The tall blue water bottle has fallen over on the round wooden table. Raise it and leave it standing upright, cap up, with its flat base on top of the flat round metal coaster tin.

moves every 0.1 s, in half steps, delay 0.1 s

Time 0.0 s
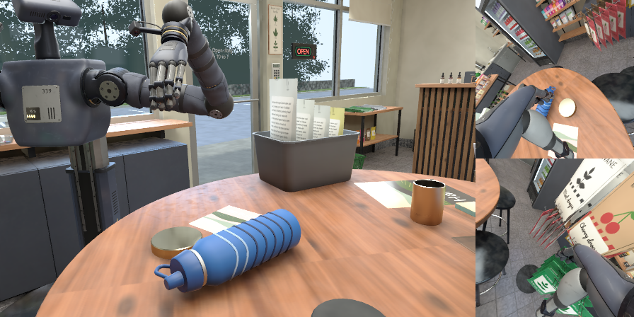C512 R341505438500600500489500401096t515488623i521606624m504606625r487607622l472604602e263465468 L461508440500600500511500599096t515512623i521394624m504394625r487393622l472396602e488515516

hold
L501504498494498501500
L505508493486496500500
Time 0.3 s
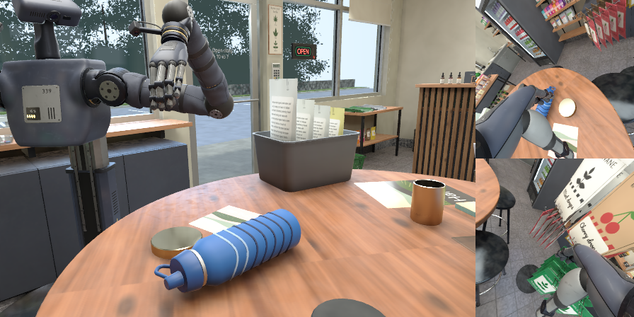C512 R341505438500600500489500401096t515488623i521606624m504606625r487607622l472604602e263465468 L461508440500600500511500599096t515512623i521394624m504394625r487393622l472396602e488515516

L511516488476494500500
L518526481467490499500
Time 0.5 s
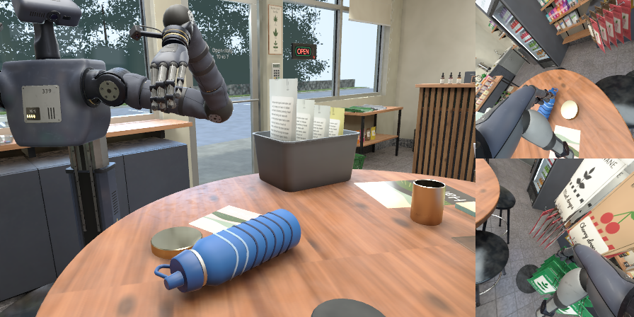C512 R341505438500600500489500401096t515488623i521606624m504606625r487607622l472604602e263465468 L462509438500600493509507599096t515512623i521394624m504394625r487393622l472396602e487518516

L523538470458486498500
L527546460453482497500
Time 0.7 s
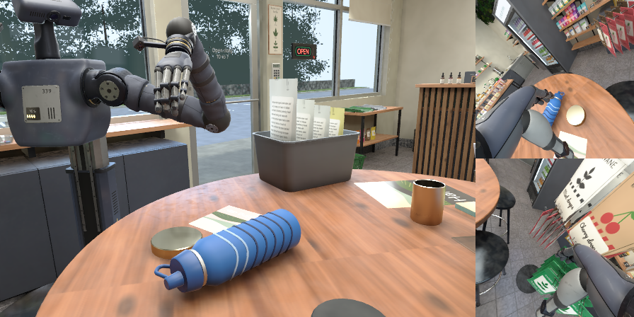C512 R341505438500600500489500401096t515488623i521606624m504606625r487607622l472604602e263465468 L464512435501598479504521598096t515512623i521394624m504394625r487393622l472396602e485526518

L535554449456476497500
L542560434460472495500
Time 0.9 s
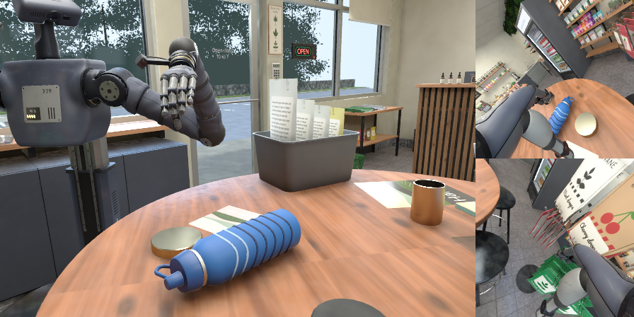C512 R342505438500600500489500401096t515488623i521606624m504606625r487607622l472604602e263465468 L468518430504593462498538593096t515512623i521394624m504394625r487393622l472396602e481538522

L549564422474468492500
L551564411491464492500
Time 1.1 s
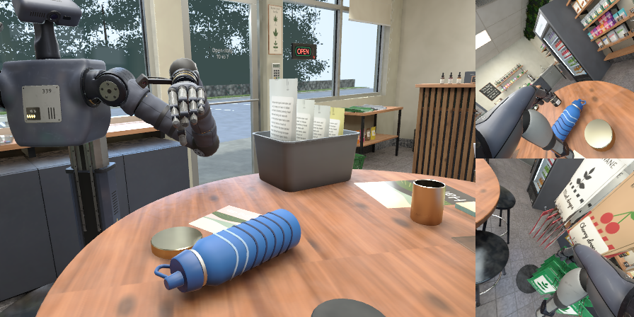C512 R341505438500600500489500401096t515488623i521606624m504606625r487607622l472604602e263465468 L473524422511587452489549586096t515512623i521394624m504394625r487393622l472396602e475547524

L550560406508464491500
L551554404523464494500
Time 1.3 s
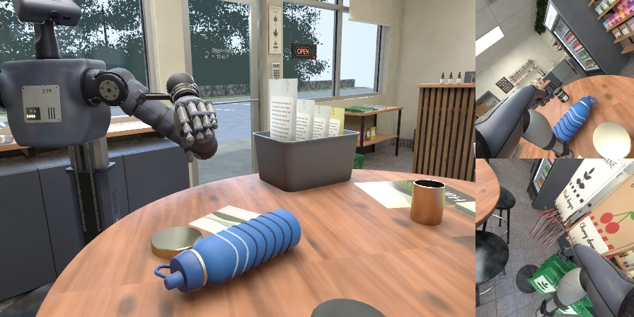C512 R341505438500600500489500401096t515488623i521606624m504606625r487607622l472604602e263465468 L479531412519586453479550584096t515512623i521394624m504394625r487393622l472396602e474549522

L547544413531466494500
L544532428533468494500e510438400
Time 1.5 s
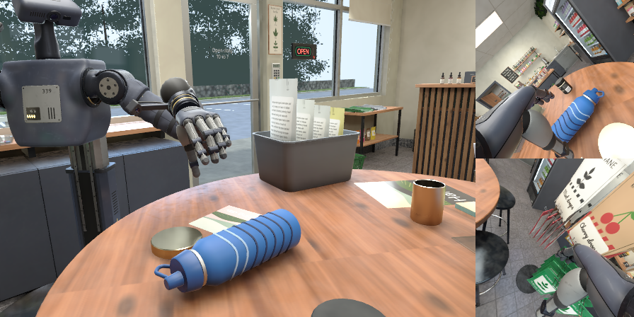C512 R342505438500600500489500401096t515488623i521606624m504606625r487607622l472604602e264465468 L485538400528591469467539586096t515512623i521394624m504394625r487393622l472396602e478539507

L543526440534470496500e483464394
L541522443536472498500e455488382
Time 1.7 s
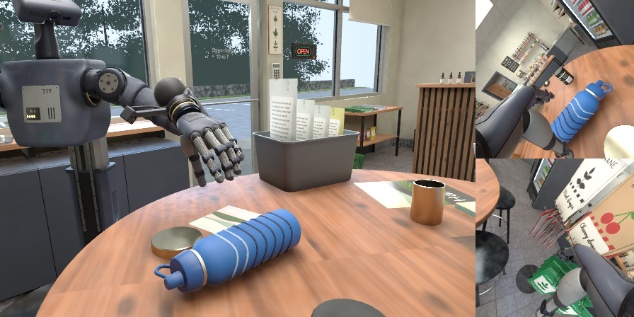C512 R342505438500600500489500401096t515488623i521606624m504606625r487607622l472604602e264465468 L489541395531593480460532586096t515512623i521394624m504394625r487393622l472396602e478537502

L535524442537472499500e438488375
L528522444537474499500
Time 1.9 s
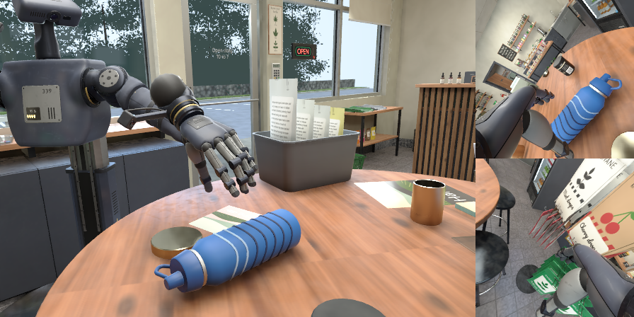C512 R342505438500600500489500401096t515488623i521606624m504606625r487607622l472604602e264465468 L493543390533594496451520585096t515512623i521394624m504394625r487393622l472396602e473535489

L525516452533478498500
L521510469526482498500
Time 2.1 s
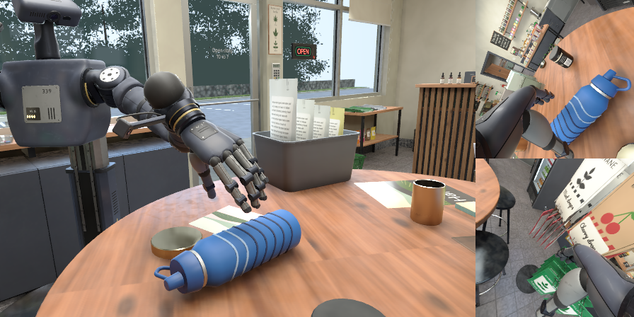C512 R342505438500600500489500401096t515488623i521606624m504606625r487607622l472604602e264465468 L496546384532594512444509582096t515512623i521394624m504394625r487393622l472396602e466533476

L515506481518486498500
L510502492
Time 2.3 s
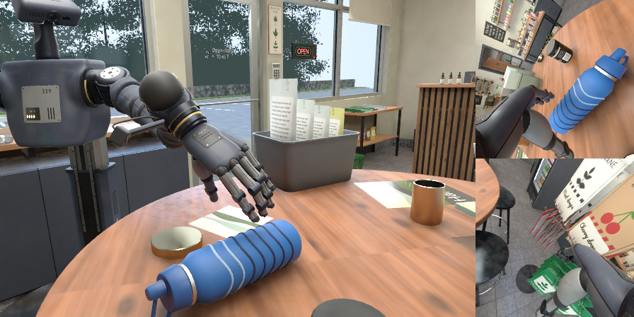C512 R341505438500600500489500401096t515488623i521606624m504606625r487607622l472604602e264465468 L498547381532592522439502579096t515512623i521394624m504394625r487393622l472396602e460528467

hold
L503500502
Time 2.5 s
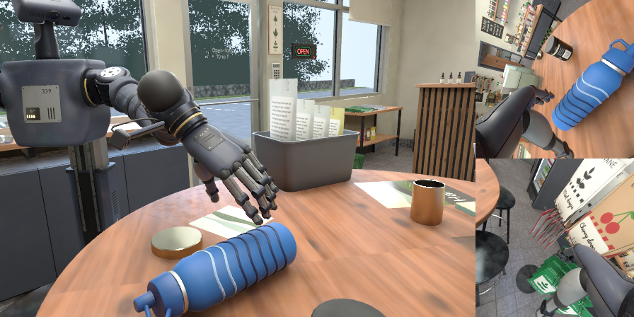C512 R341505438500600500489500401096t515488623i521606624m504606625r487607622l472604602e264465468 L498547381532592525438500578096t515512623i521394624m504394625r487393622l472396602e458525464

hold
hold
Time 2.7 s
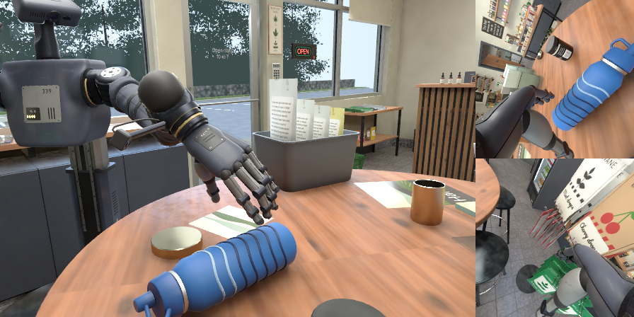C512 R342505438500600500489500401096t515488623i521606624m504606625r487607622l472604602e264466468 L499547381532592525438501578096t515512623i521394624m504394625r487393622l472396602e458525464

hold
L493496488494500501500t500497501i500502501m500501500r500502500l500502501
L486492471488500499500t500485503i500507502m500504500
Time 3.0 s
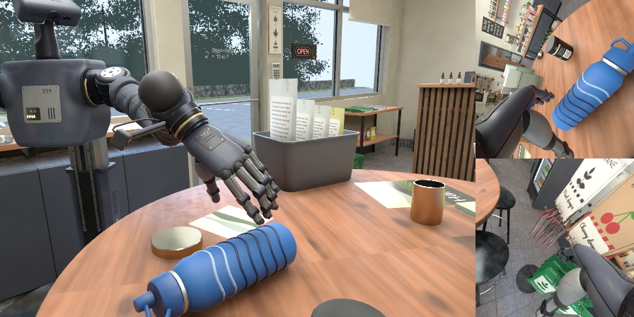C512 R341505438500600500489500401096t515488623i521606624m504606625r487607622l472604602e264466468 L499547381532592525438501578096t515512623i521394624m504394625r487393622l472396602e458525464

L477488453481502499500t500494502i500503501m500502500r500502500
L472494445476502500500t500502499i500499500
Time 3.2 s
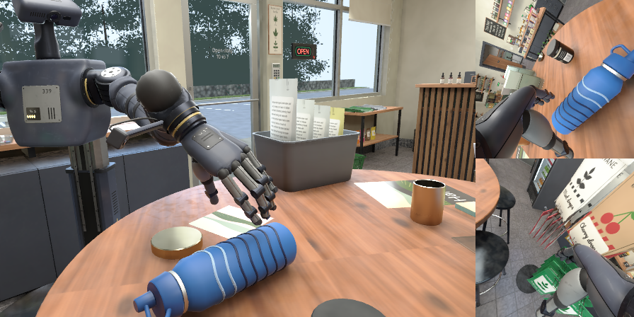C512 R342505438500600500489500401096t515488623i521606624m504606625r487607622l472604602e264466468 L497546378532593521438504578096t515508624i521397625m504395625r488395622l472397603e457525463

L480528455481502499500i500497499
L493562471490502500500
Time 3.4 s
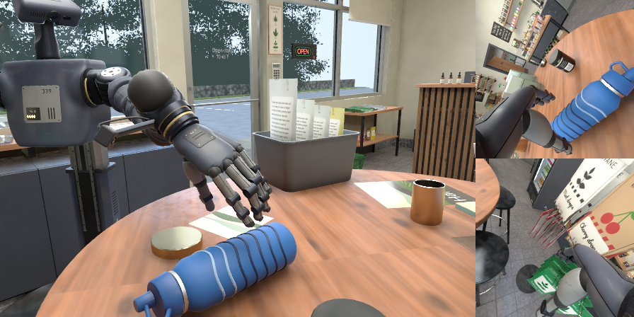C512 R341505438500600500489500401096t515488623i521606624m504606625r487607622l472604602e264466468 L494546371532594512438511578093t515505625i521398625m504396625r488395622l472398603e454525461

L503574485t500501500
L507566490
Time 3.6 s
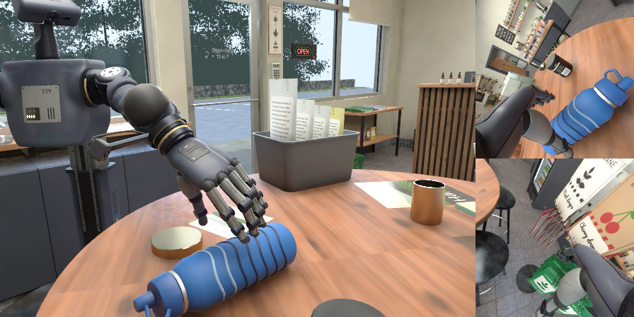C512 R341505438500600500489500401096t515488623i521606624m504606625r487607622l472604602e264466468 L493552368532594508439514578096t515510623i521398626m504396625r488396622l472398603e452527461

L505554493498500499500
L502544497
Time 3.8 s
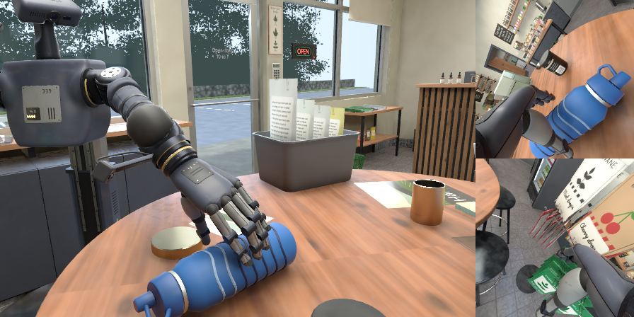C512 R342505438500600500489500401096t515488623i521606624m504606625r487607622l472604602e264466468 L494561366532595508439514578096t515510624i521399626m504396625r488396622l472398603e451530460

L501530498
L501520498
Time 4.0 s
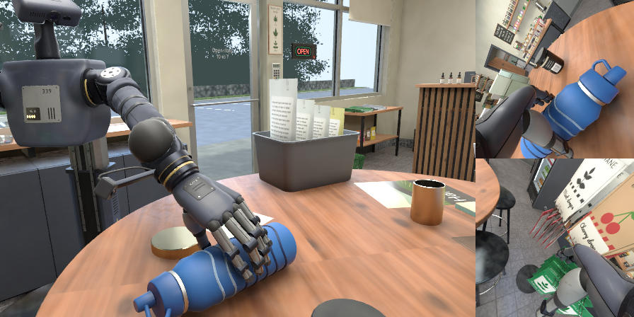C512 R341505438500600500489500401096t515488623i521606624m504606625r487607622l472604602e264466468 L495565366532594508439514578096t515510624i521399626m504396625r488396622l472398603e450530460

hold
L500504500
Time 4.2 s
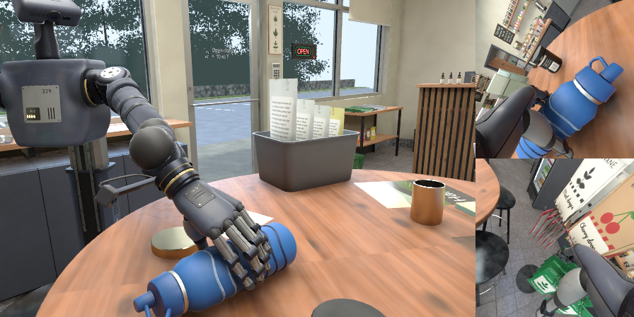C512 R341505438500600500489500401096t515488623i521606624m504606625r487607622l472604602e264466468 L495567366532594508439515578096t515510624i521399626m504396625r488396622l472398603e450531460

hold
hold
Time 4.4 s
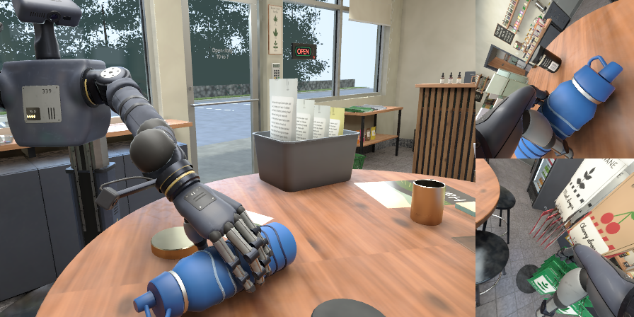C512 R341505438500600500489500401096t515488623i521606624m504606625r487607622l472604602e264466468 L495568366532594508439515578096t515510624i521399626m504396625r488396622l472398603e450531460

Lt500496501i500501500m500504500r500504500l500501501
Lt500495501i500502500m500505500r500505500
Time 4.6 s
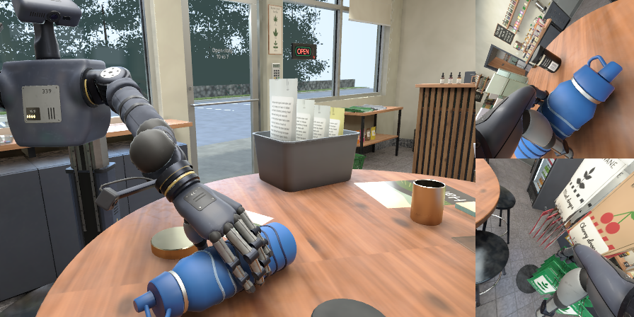C512 R341505438500600500489500401096t515488623i521606624m504606625r487607622l472604602e264466468 L495568366532594508439515578096t515510624i521399626m504396625r488396622l472398603e450531460

Lt500494500i500501499m500505500r500505500
Lt500496500i500494498m500505500r500505500l500503501
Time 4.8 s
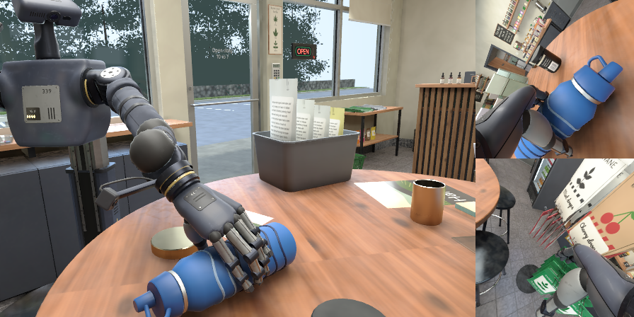C512 R341505438500600500489500401096t515488623i521606624m504606625r487607622l472604602e264466468 L495567366532594507439515578089t515506625i521403627m504400625r488400622l472398604e450531460

Lt500497500m500505500r500505500l500503502
Lt500496500m500505500r500505500
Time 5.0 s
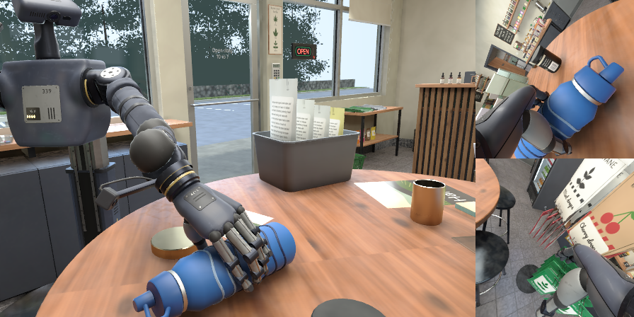C512 R341505438500600500489500401096t515488623i521606624m504606625r487607622l472604602e264466468 L495567366532594507439515578085t515503625i521403627m504403625r488402622l472400605e450531460

Lt500498500m500505500r500505500l500499500
Lt500501500m500505500r500505500l500501500
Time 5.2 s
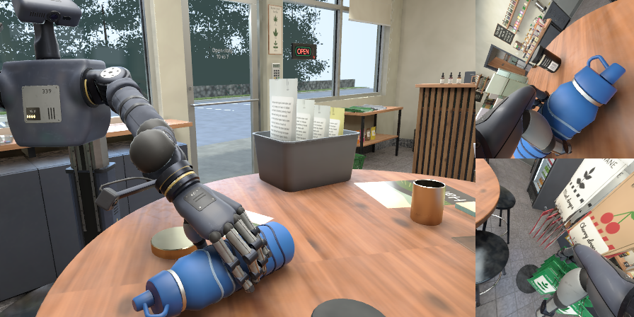C512 R341505438500600500489500401096t515488623i521606624m504606625r487607622l472604602e264466468 L495568366532594508439515578083t515502625i521401626m504406625r488406622l472401605e450531460

Lm500505500r500505500l501502501
Lm500505500r500505500l501504502
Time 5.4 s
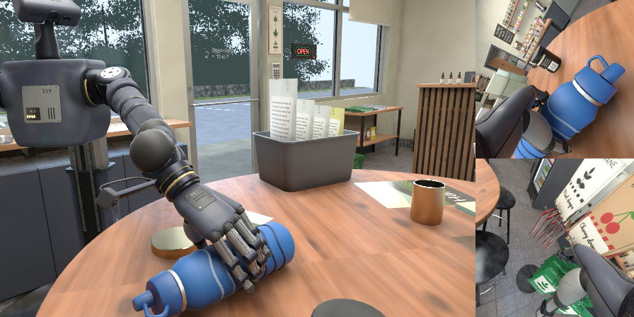C512 R341505438500600500489500401096t515488623i521606624m504606625r487607622l472604602e264466468 L495568366532594508439515578082t515503624i521401626m504409625r488409622l472402606e450531460

Lm500505500r500505500l500505502
Lm500505500r500505500
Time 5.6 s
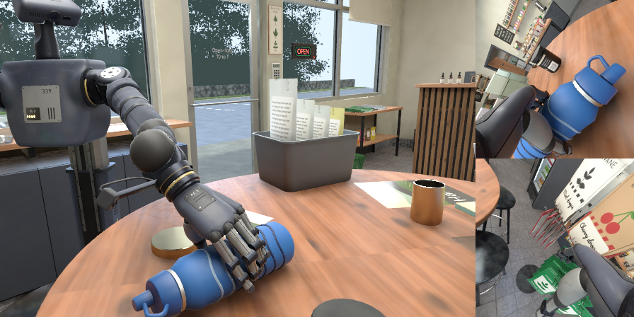C512 R341505438500600500489500401096t515488623i521606624m504606625r487607622l472604602e264466468 L495568366532594508439515578082t515504624i521401626m504412625r488412622l473404607e450531460

Lm500505500r500505500
Lm500505500r500505500l500507501
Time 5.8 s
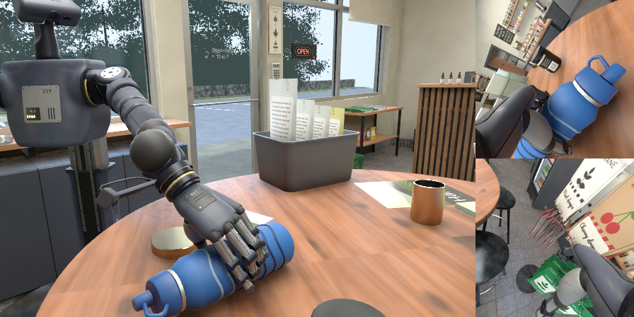C512 R341505438500600500489500401096t515488623i521606624m504606625r487607622l472604602e264466468 L495568366532594508439515578081t515504624i521401626m504415625r488415622l472408608e450531460

Lm499500500r500496500l500505501
Lt500481501i500504501m500503499l500499500
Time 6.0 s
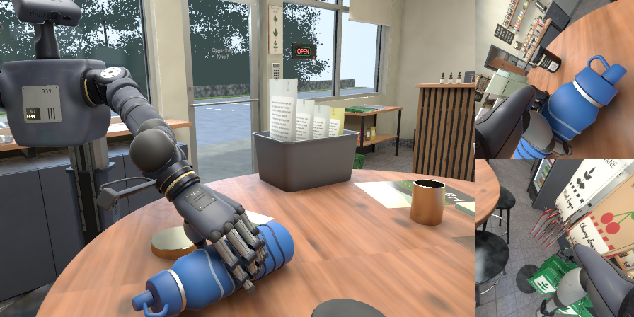C512 R341505438500600500489500401096t515488623i521606624m504606625r487607622l472604602e264466468 L495568366532594507439515578081t515505624i521401626m504416625r488415622l472413609e450531460

Lt501462499i500514502m500508498
Lt502451494i500521502m501513497r500499500
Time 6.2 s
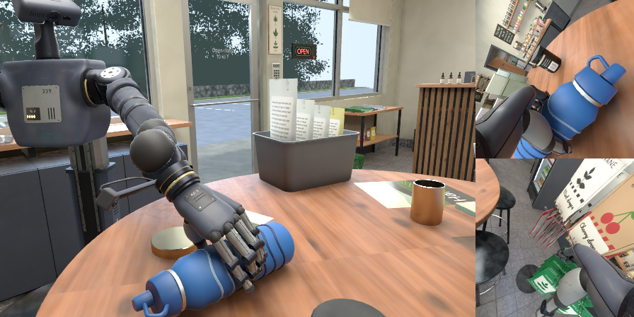C512 R341505438500600500489500401096t515488623i521606624m504606625r487607622l472604602e264466468 L495568366532594508439515578075t515500625i521404627m504415625r488412622l472410609e450531460

L500494500t502457494m501518496r500504500
L499478502499500502500t502456493i500517501m500519496r500506500l500502500
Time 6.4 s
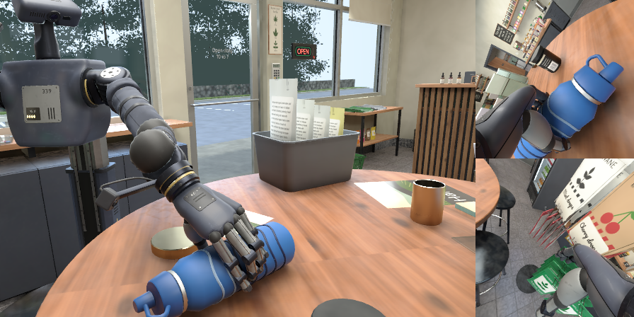C512 R341505438500600500489500401096t515488623i521606624m504606625r487607622l472604602e264466468 L495568366532594508439515578071t516497625i521408628m504414625r488411622l472409609e450531460

L498458506498502506500m500518497r500506500
L493430514494506515500t501455493r500502500l500501500
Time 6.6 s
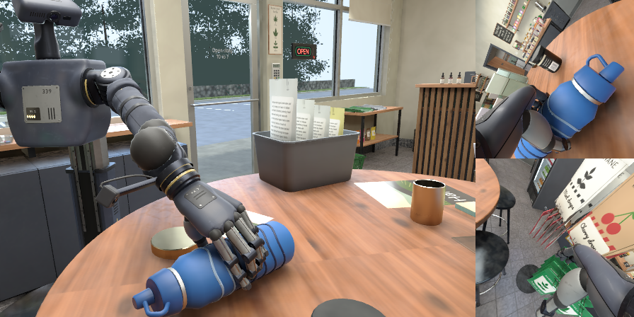C512 R342505438500600500489500401096t515488623i521606624m504606625r487607622l472604602e264466468 L495566366531595507439514578071t516498625i521409628m504415625r488414622l472410609e450531461

L485408526489508527500i499515501r500498500
L481404535485512536500
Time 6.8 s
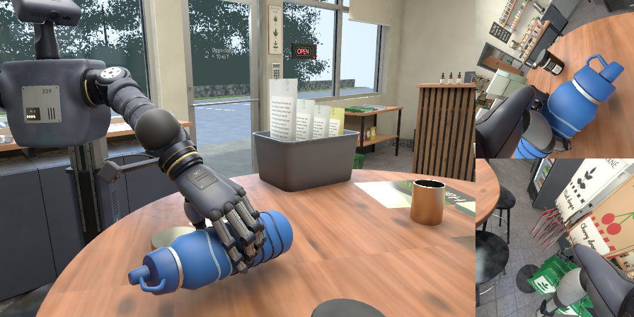C512 R342505438500600500489500401096t515488623i521606624m504606625r487607622l472604602e264466468 L493556368521598503440511579071t516498625i521409628m504416625r488413622l472410609e455530464

L479414541485514543500r500501500e543494537
L480428544486516546500r500505500e540496537
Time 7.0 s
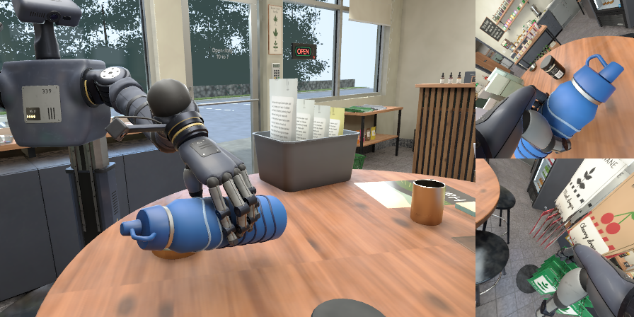C512 R342505438500600500489500401096t515488623i521606624m504606625r487607622l472604602e264466468 L491549371510599497442508581071t516498625i520409628m504415626r488412622l472410609e457530466

L479438541483516546500
L476448542483514546500r500501500
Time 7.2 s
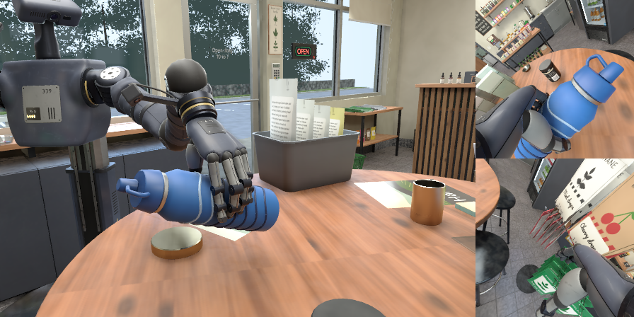C512 R342505438500600500489500401096t515488623i521606624m504606625r487607622l472604602e263465468 L488542375493599492446503584071t516498625i520409628m504415626r487414622l472411609e462530470

L476454542485516548500r500499500
L478462543485516548500
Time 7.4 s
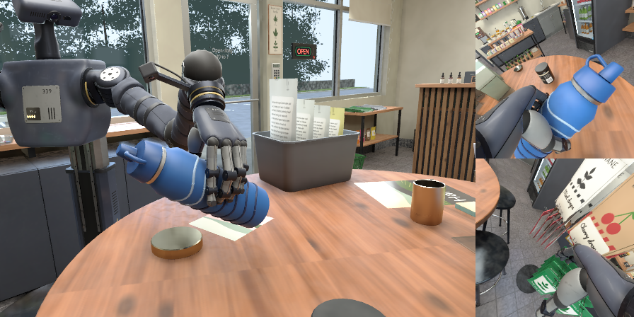C512 R342505438500600500489500401096t515488623i521606624m504606625r487607622l472604602e263466468 L484537380471595485452499588071t515498625i520409628m504415626r487413622l472411609e465532474

L478470543485516548500r500503500
L476478542485516548500r500505500
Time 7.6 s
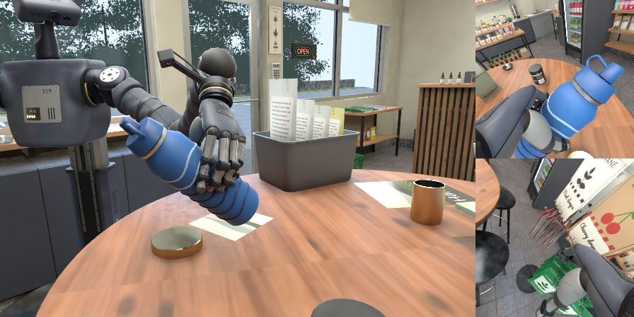C512 R342505438500600500489500401096t515488623i521606624m504606625r487607622l472604602e263466468 L482534384459589483456497590071t514498625i520409628m504415626r487413622l472411609e466533476

L475482541483516549500
L475490541483514549500r500502500
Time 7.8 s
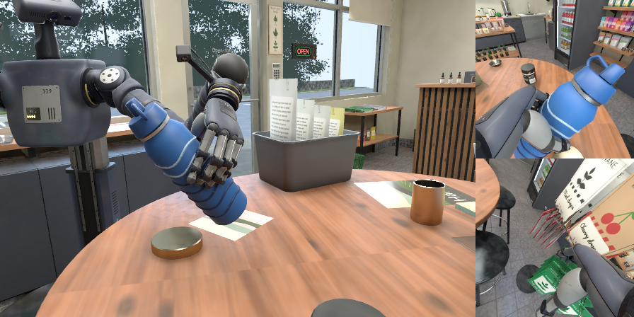C512 R342505438500600500489500401096t515488623i521606624m504606625r487607622l472604602e263466468 L479532388443579480462496593071t514498625i520409628m504415626r487413622l472411609e466536478

L475498541483516546500
L474504538484516545500
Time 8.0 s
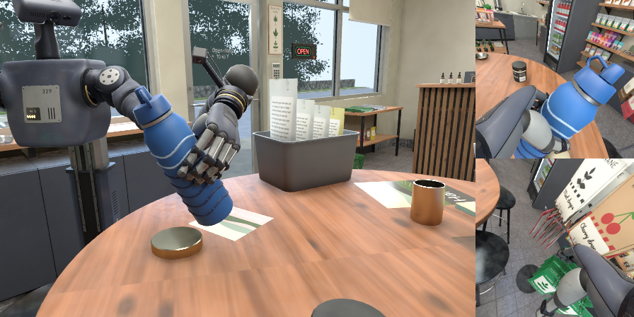C512 R342505438500600500489500401096t515488623i521606624m504606625r487607622l472604602e263466468 L475531393425563479470496595070t514498625i520409628m504415626r487413622l472411609e463543481

L476512539484516545500
L476520535487514540500
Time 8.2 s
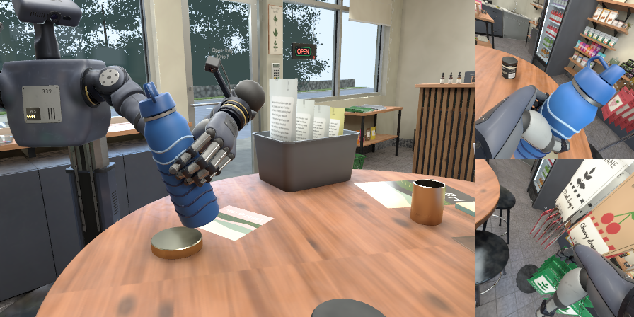C512 R342505438500600500489500401096t515488623i521606624m504606625r487607622l472604602e263466468 L472532396417552479474497597070t513498625i520409628m504415626r487413622l472411609e462545482

L481524528490510532500
L486524520491508523500
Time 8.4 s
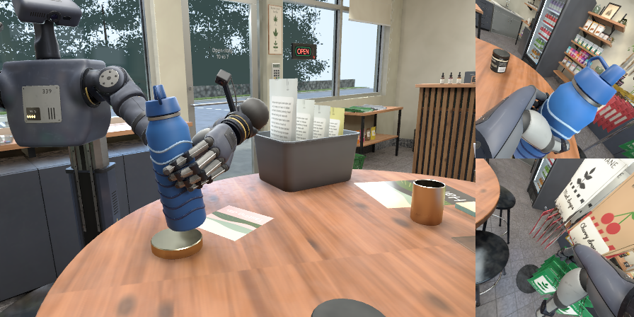C512 R342505438500600500489500401096t515488623i521606624m504606625r487607622l472604602e264466468 L470534400410539481479499598070t513498625i520409628m504415626r487413622l472411609e459550483

L491522513495506514500
L495510507t506455493i500514501r500503500
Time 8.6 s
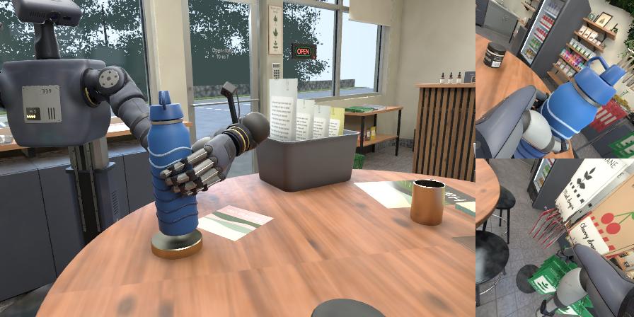C512 R342505438500600500489500401096t515488623i521606624m504606625r487607622l472604602e264466468 L468537401407531483482500598070t513498625i520409628m504415626r487413622l472411609e456553484

L498500503
L499496502500500500500
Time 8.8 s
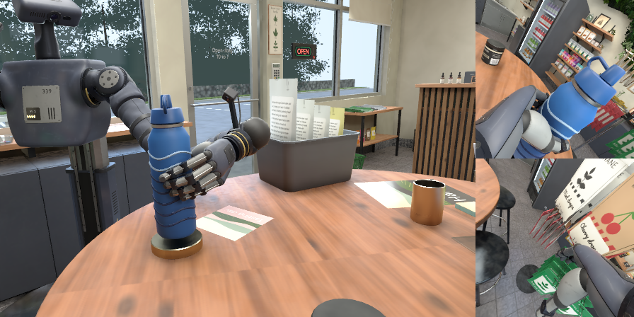C512 R342505438500600500489500401096t515488623i521606624m504606625r487607622l472604602e264466468 L468538402406530483482500598071t513498625i520409628m504415626r487413622l472411609e456554484

hold
hold
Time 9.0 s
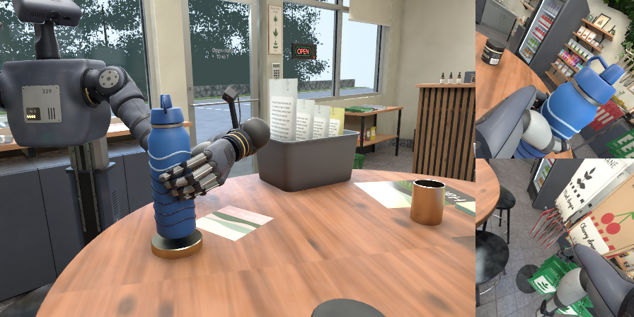C512 R342505438500600500489500401096t515488623i521606624m504606625r487607622l472604602e264466468 L468538402406530483482500598071t514498625i520409628m504415626r487413622l472411609e456554484

L498500499
L498504499
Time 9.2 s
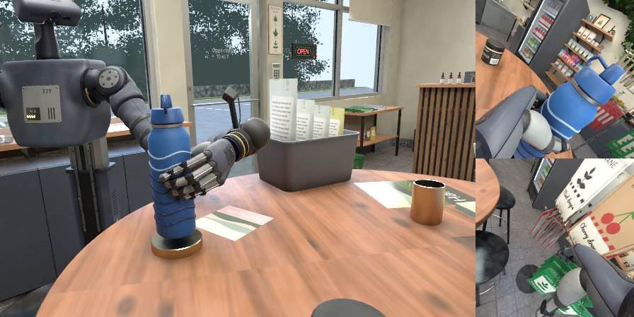C512 R342505438500600500489500401096t515488623i521606624m504606625r487607622l472604602e264466468 L468538402406530483482500598071t514498625i520409628m504415626r487413622l472411609e455554484

L498506499
L500504500
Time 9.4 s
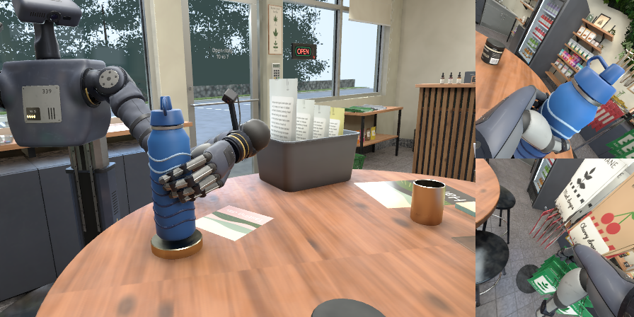C512 R342505438500600500489500401096t515488623i521606624m504606625r487607622l472604602e264466468 L468539401406530483482500598071t514498625i520409628m504415626r487413622l472411609e455554484

L500504500
L499506502
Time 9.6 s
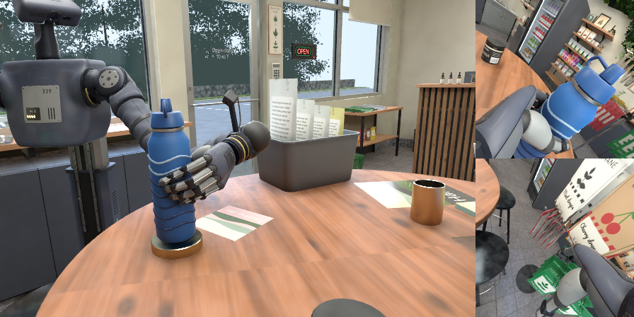C512 R342505438500600500489500401096t515488623i521606624m504606625r487607622l472604602e264466468 L468540401406530483482500598071t514498625i520409628m504415626r487413622l472411609e455554484

L499506502
L499504502
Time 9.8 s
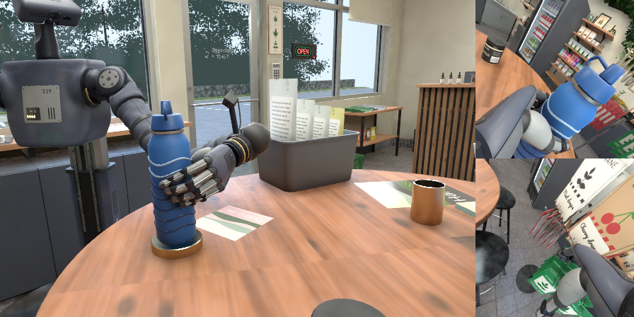C512 R342505438500600500489500401096t515488623i521606624m504606625r487607622l472604602e264466468 L468541401406530483482500598071t514498625i520409628m504415626r487413622l472411609e455554484

L499506502
L499510502t505455493r500501500
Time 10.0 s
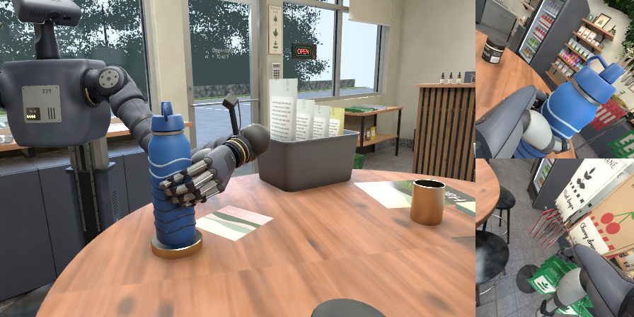C512 R342505438500600500489500401096t515488623i521606624m504606625r487607622l472604602e264466468 L468541401406530483482500598070t515498625i520409628m504415626r487413622l472411609e455554484

L500496500
hold
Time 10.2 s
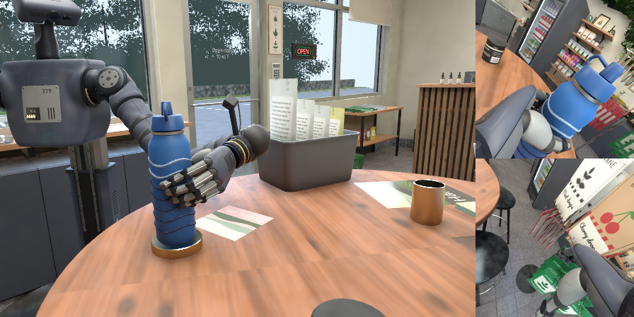C512 R341505438500600500489500401096t515488623i521606624m504606625r487607622l472604602e263466468 L468541401406530483482500598070t516498625i520409628m504415626r487413622l472411609e455554484

hold
L499498502
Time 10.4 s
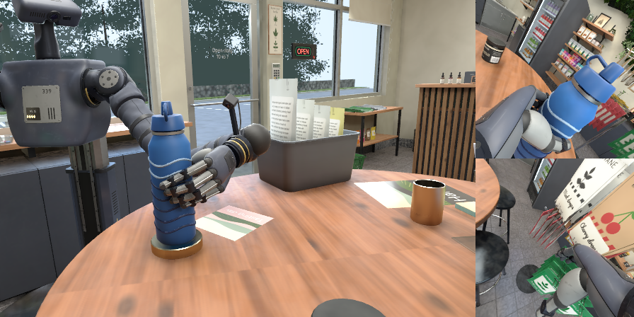C512 R342505438500600500489500401096t515488623i521606624m504606625r487607622l472604602e263466468 L468541401406530483482500598070t516498625i520409628m504415626r487413622l472411609e455554484

hold
hold
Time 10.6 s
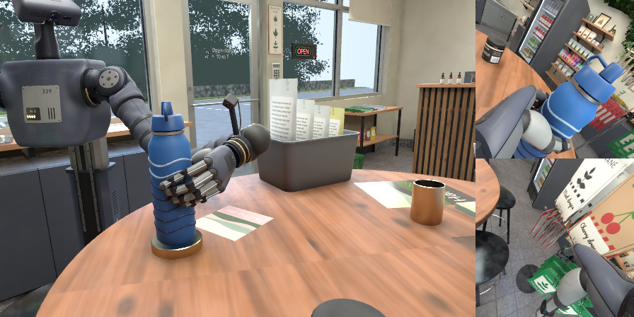C512 R342505438500600500489500401096t515488623i521606624m504606625r487607622l472604602e263466468 L468541401406530483482500598070t515498625i520409628m504415626r487413622l472411609e455554484

L499500502t502468498i500510501m500512498
L499500502502500501500t501491501i500503501m500504500r500501500
Lt500501500i500499500m500499500r500499500l500499500
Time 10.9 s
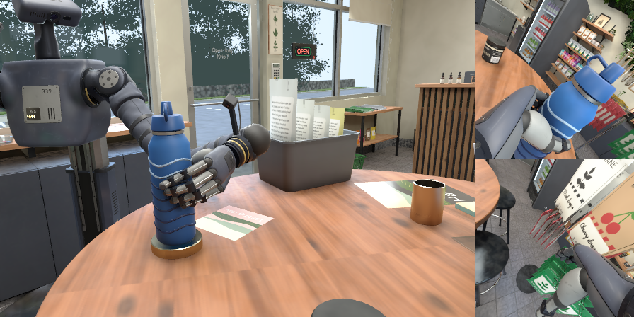C512 R342505438500600500489500401096t515488623i521606624m504606625r487607622l472604602e264466468 L468541401406530483482500598072t515499625i520409628m504415626r487413622l472411609e455554484

Lt500502500i500498500m500498500r500497500l500497499
Lt501502501m500496500r500496500l500496499
Lt501503501i500498500m500495500r500494500l500495498
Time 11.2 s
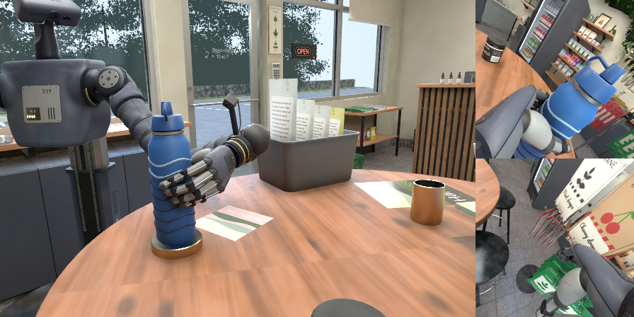C512 R341505438500600500489500401096t515488623i521606624m504606625r487607622l472604602e264466468 L468541401406530483482500598076t515501625i520408628m504413626r487411622l472409608e455554484

Lt501509499i500492498m500483500r500485500l500488494
Lt501508498i501488497l500491496
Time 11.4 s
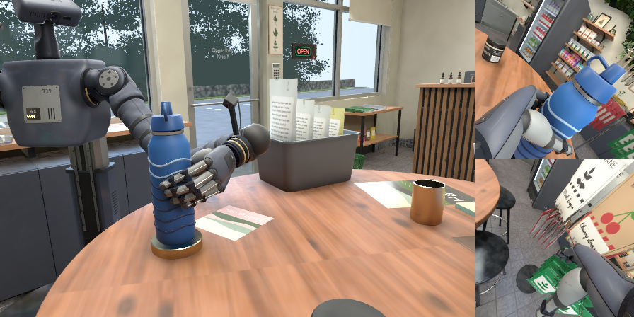C512 R342505438500600500489500401096t515488623i521606624m504606625r487607622l472604602e264466468 L468541401406530483482500598082t515505625i520406628m504410626r487408622l472406607e455554484

Lt500508497i501489497
Lt500502499
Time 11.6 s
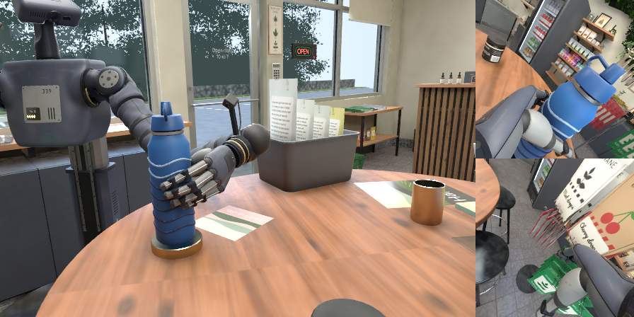C512 R341505438500600500489500401096t515488623i521606624m504606625r487607622l472604602e264466468 L468541401406530483482499598096t516511623i521397625m504397626r487396622l472398604e455554484

L502498501r501499500
L512494503t500498501
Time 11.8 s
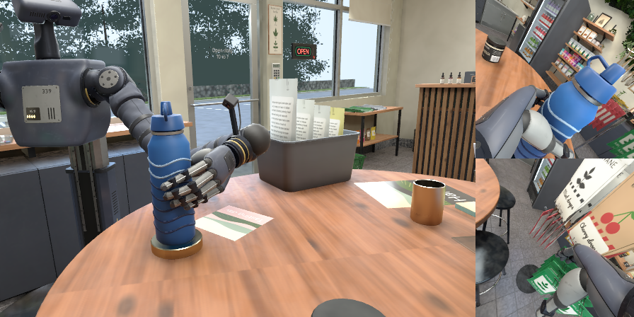C512 R341505438500600500489500401096t515488623i521606624m504606625r487607622l472604602e264466468 L468541401406530483482499598096t515512623i521395624m504396626r487396622l472397603e455554484

L527490504
L542486507i500501501
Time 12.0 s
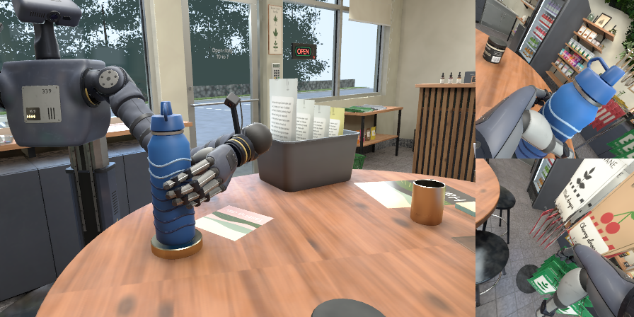C512 R341505438500600500489500401096t515488623i521606624m504606625r487607622l472604602e264466468 L470540402406530483482499598096t515511623i521394624m504396626r488395622l472397603e456554484

L554480510
L567472512
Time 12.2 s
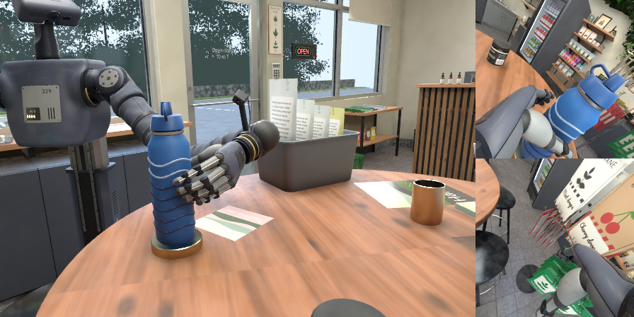C512 R341505438500600500489500401096t515488623i521606624m504606625r487607622l472604602e264466468 L475539402406530483482499598096t515510624i521396625m504396626r488395622l472397603e459551484

L574468512
L574464512
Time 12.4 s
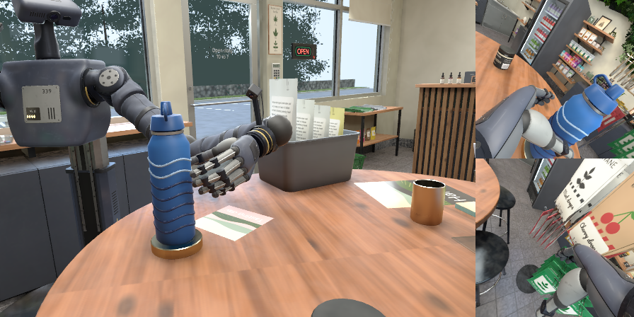C512 R341505438500600500489500401096t515488623i521606624m504606625r487607622l472604602e263466468 L483536404406529483482499598096t515510624i521396625m504396626r488395622l472397603e463545483

L567464512
L556468509
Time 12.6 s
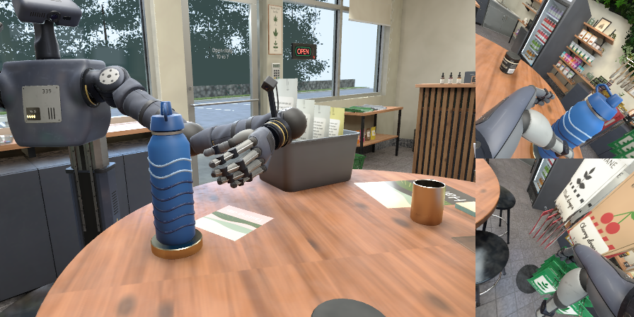C512 R342505438500600500489500401096t515488623i521606624m504606625r487607622l472604602e263466468 L491532405406529483483500598096t515510624i521396625m504396626r488395622l472397603e469537483

L545472509
L533480505
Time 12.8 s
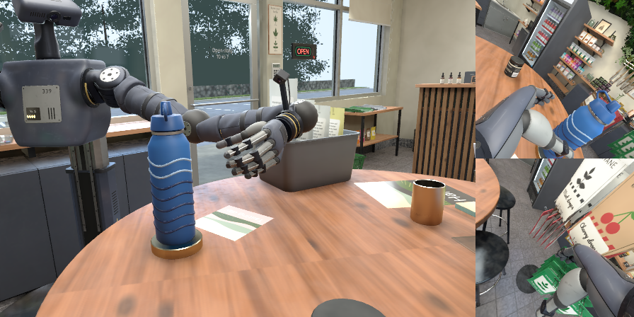C512 R342505438500600500489500401096t515488623i521606624m504606625r487607622l472604602e263466468 L496528406406529484483499598096t515510624i521396625m504396626r488395622l472397603e473528482

L519486504
L509494501
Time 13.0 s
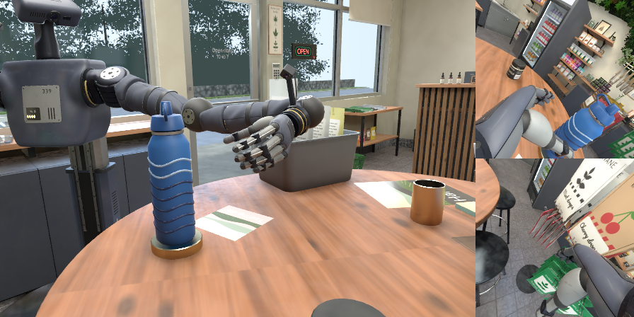C512 R341505438500600500489500401096t515488623i521606624m504606625r487607622l472604602e263466468 L499527407406529483483499598096t515510624i521396625m504396626r488395622l472397603e475520482

hold
L500498500
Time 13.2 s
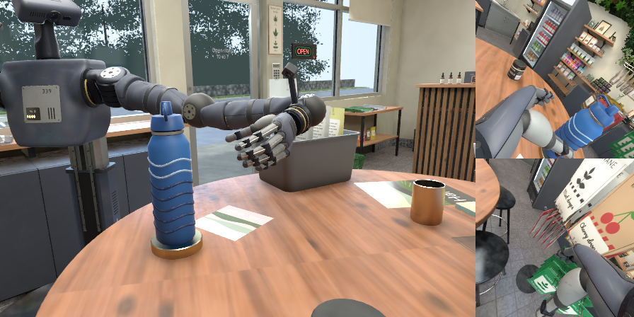C512 R341505438500600500489500401096t515488623i521606624m504606625r487607622l472604602e264466468 L500526407406529483482499598096t515510624i521396625m504396626r488395622l472397603e476516481

hold
hold
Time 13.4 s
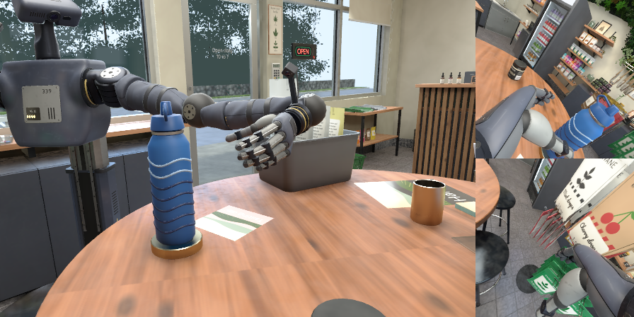C512 R341505438500600500489500401096t515488623i521606624m504606625r487607622l472604602e264466468 L500526407406530483482499598096t515510624i521396625m504396626r488395622l472397603e476517482

hold
L500500500
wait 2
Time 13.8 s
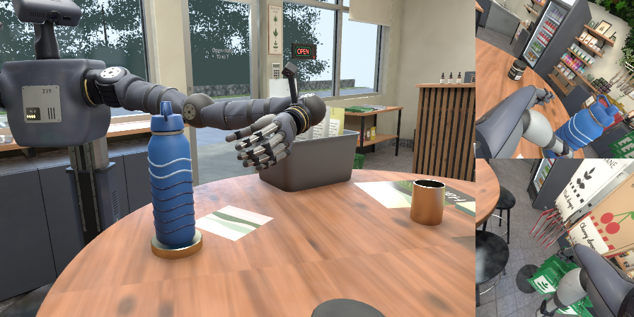C512 R341505438500600500489500401096t515488623i521606624m504606625r487607622l472604602e264466468 L500526407406530483482499598096t515510624i521396625m504396626r488395622l472397603e476517481

hold
hold
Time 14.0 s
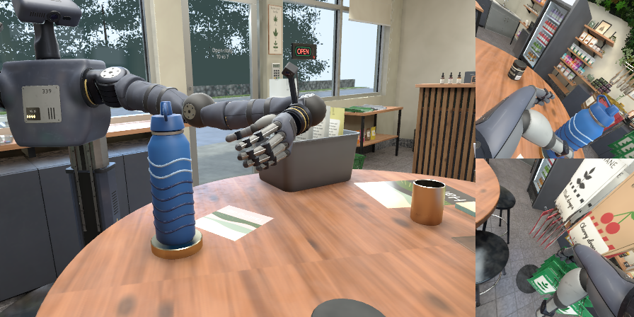C512 R341505438500600500489500401096t515488623i521606624m504606625r487607622l472604602e264466468 L500526407406530483482499598096t515510624i521396625m504396626r488395622l472397603e476517481

hold
hold
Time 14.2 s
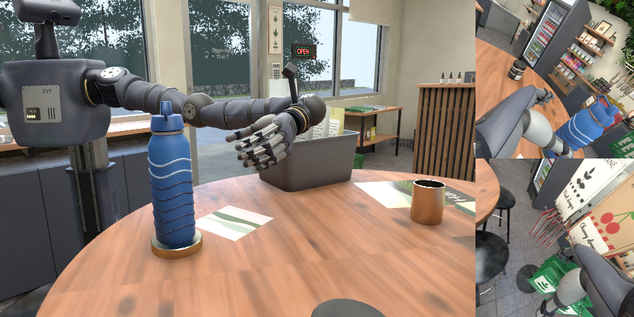C512 R341505438500600500489500401096t515488623i521606624m504606625r487607622l472604602e264466468 L500526407406530483482499598096t515510624i521396625m504396626r488395622l472397603e476517481

hold
hold
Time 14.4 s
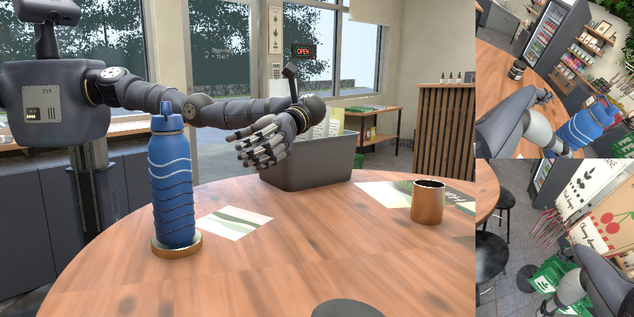C512 R341505438500600500489500401096t515488623i521606624m504606625r487607622l472604602e264466468 L500526407406530483482499598096t515510624i521396625m504396626r488395622l472397603e476517481

hold
hold
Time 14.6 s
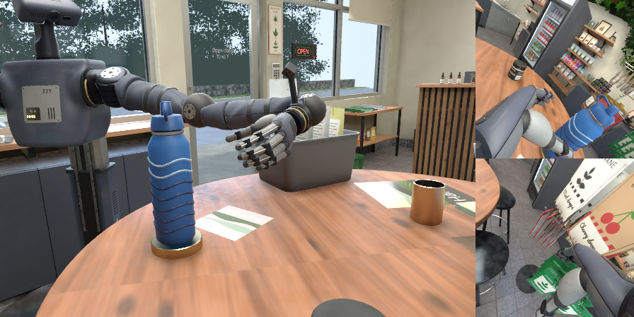C512 R341505438500600500489500401096t515488623i521606624m504606625r487607622l472604602e264466468 L500526407406530483482499598096t515510624i521396625m504396626r488395622l472397603e476517481

done
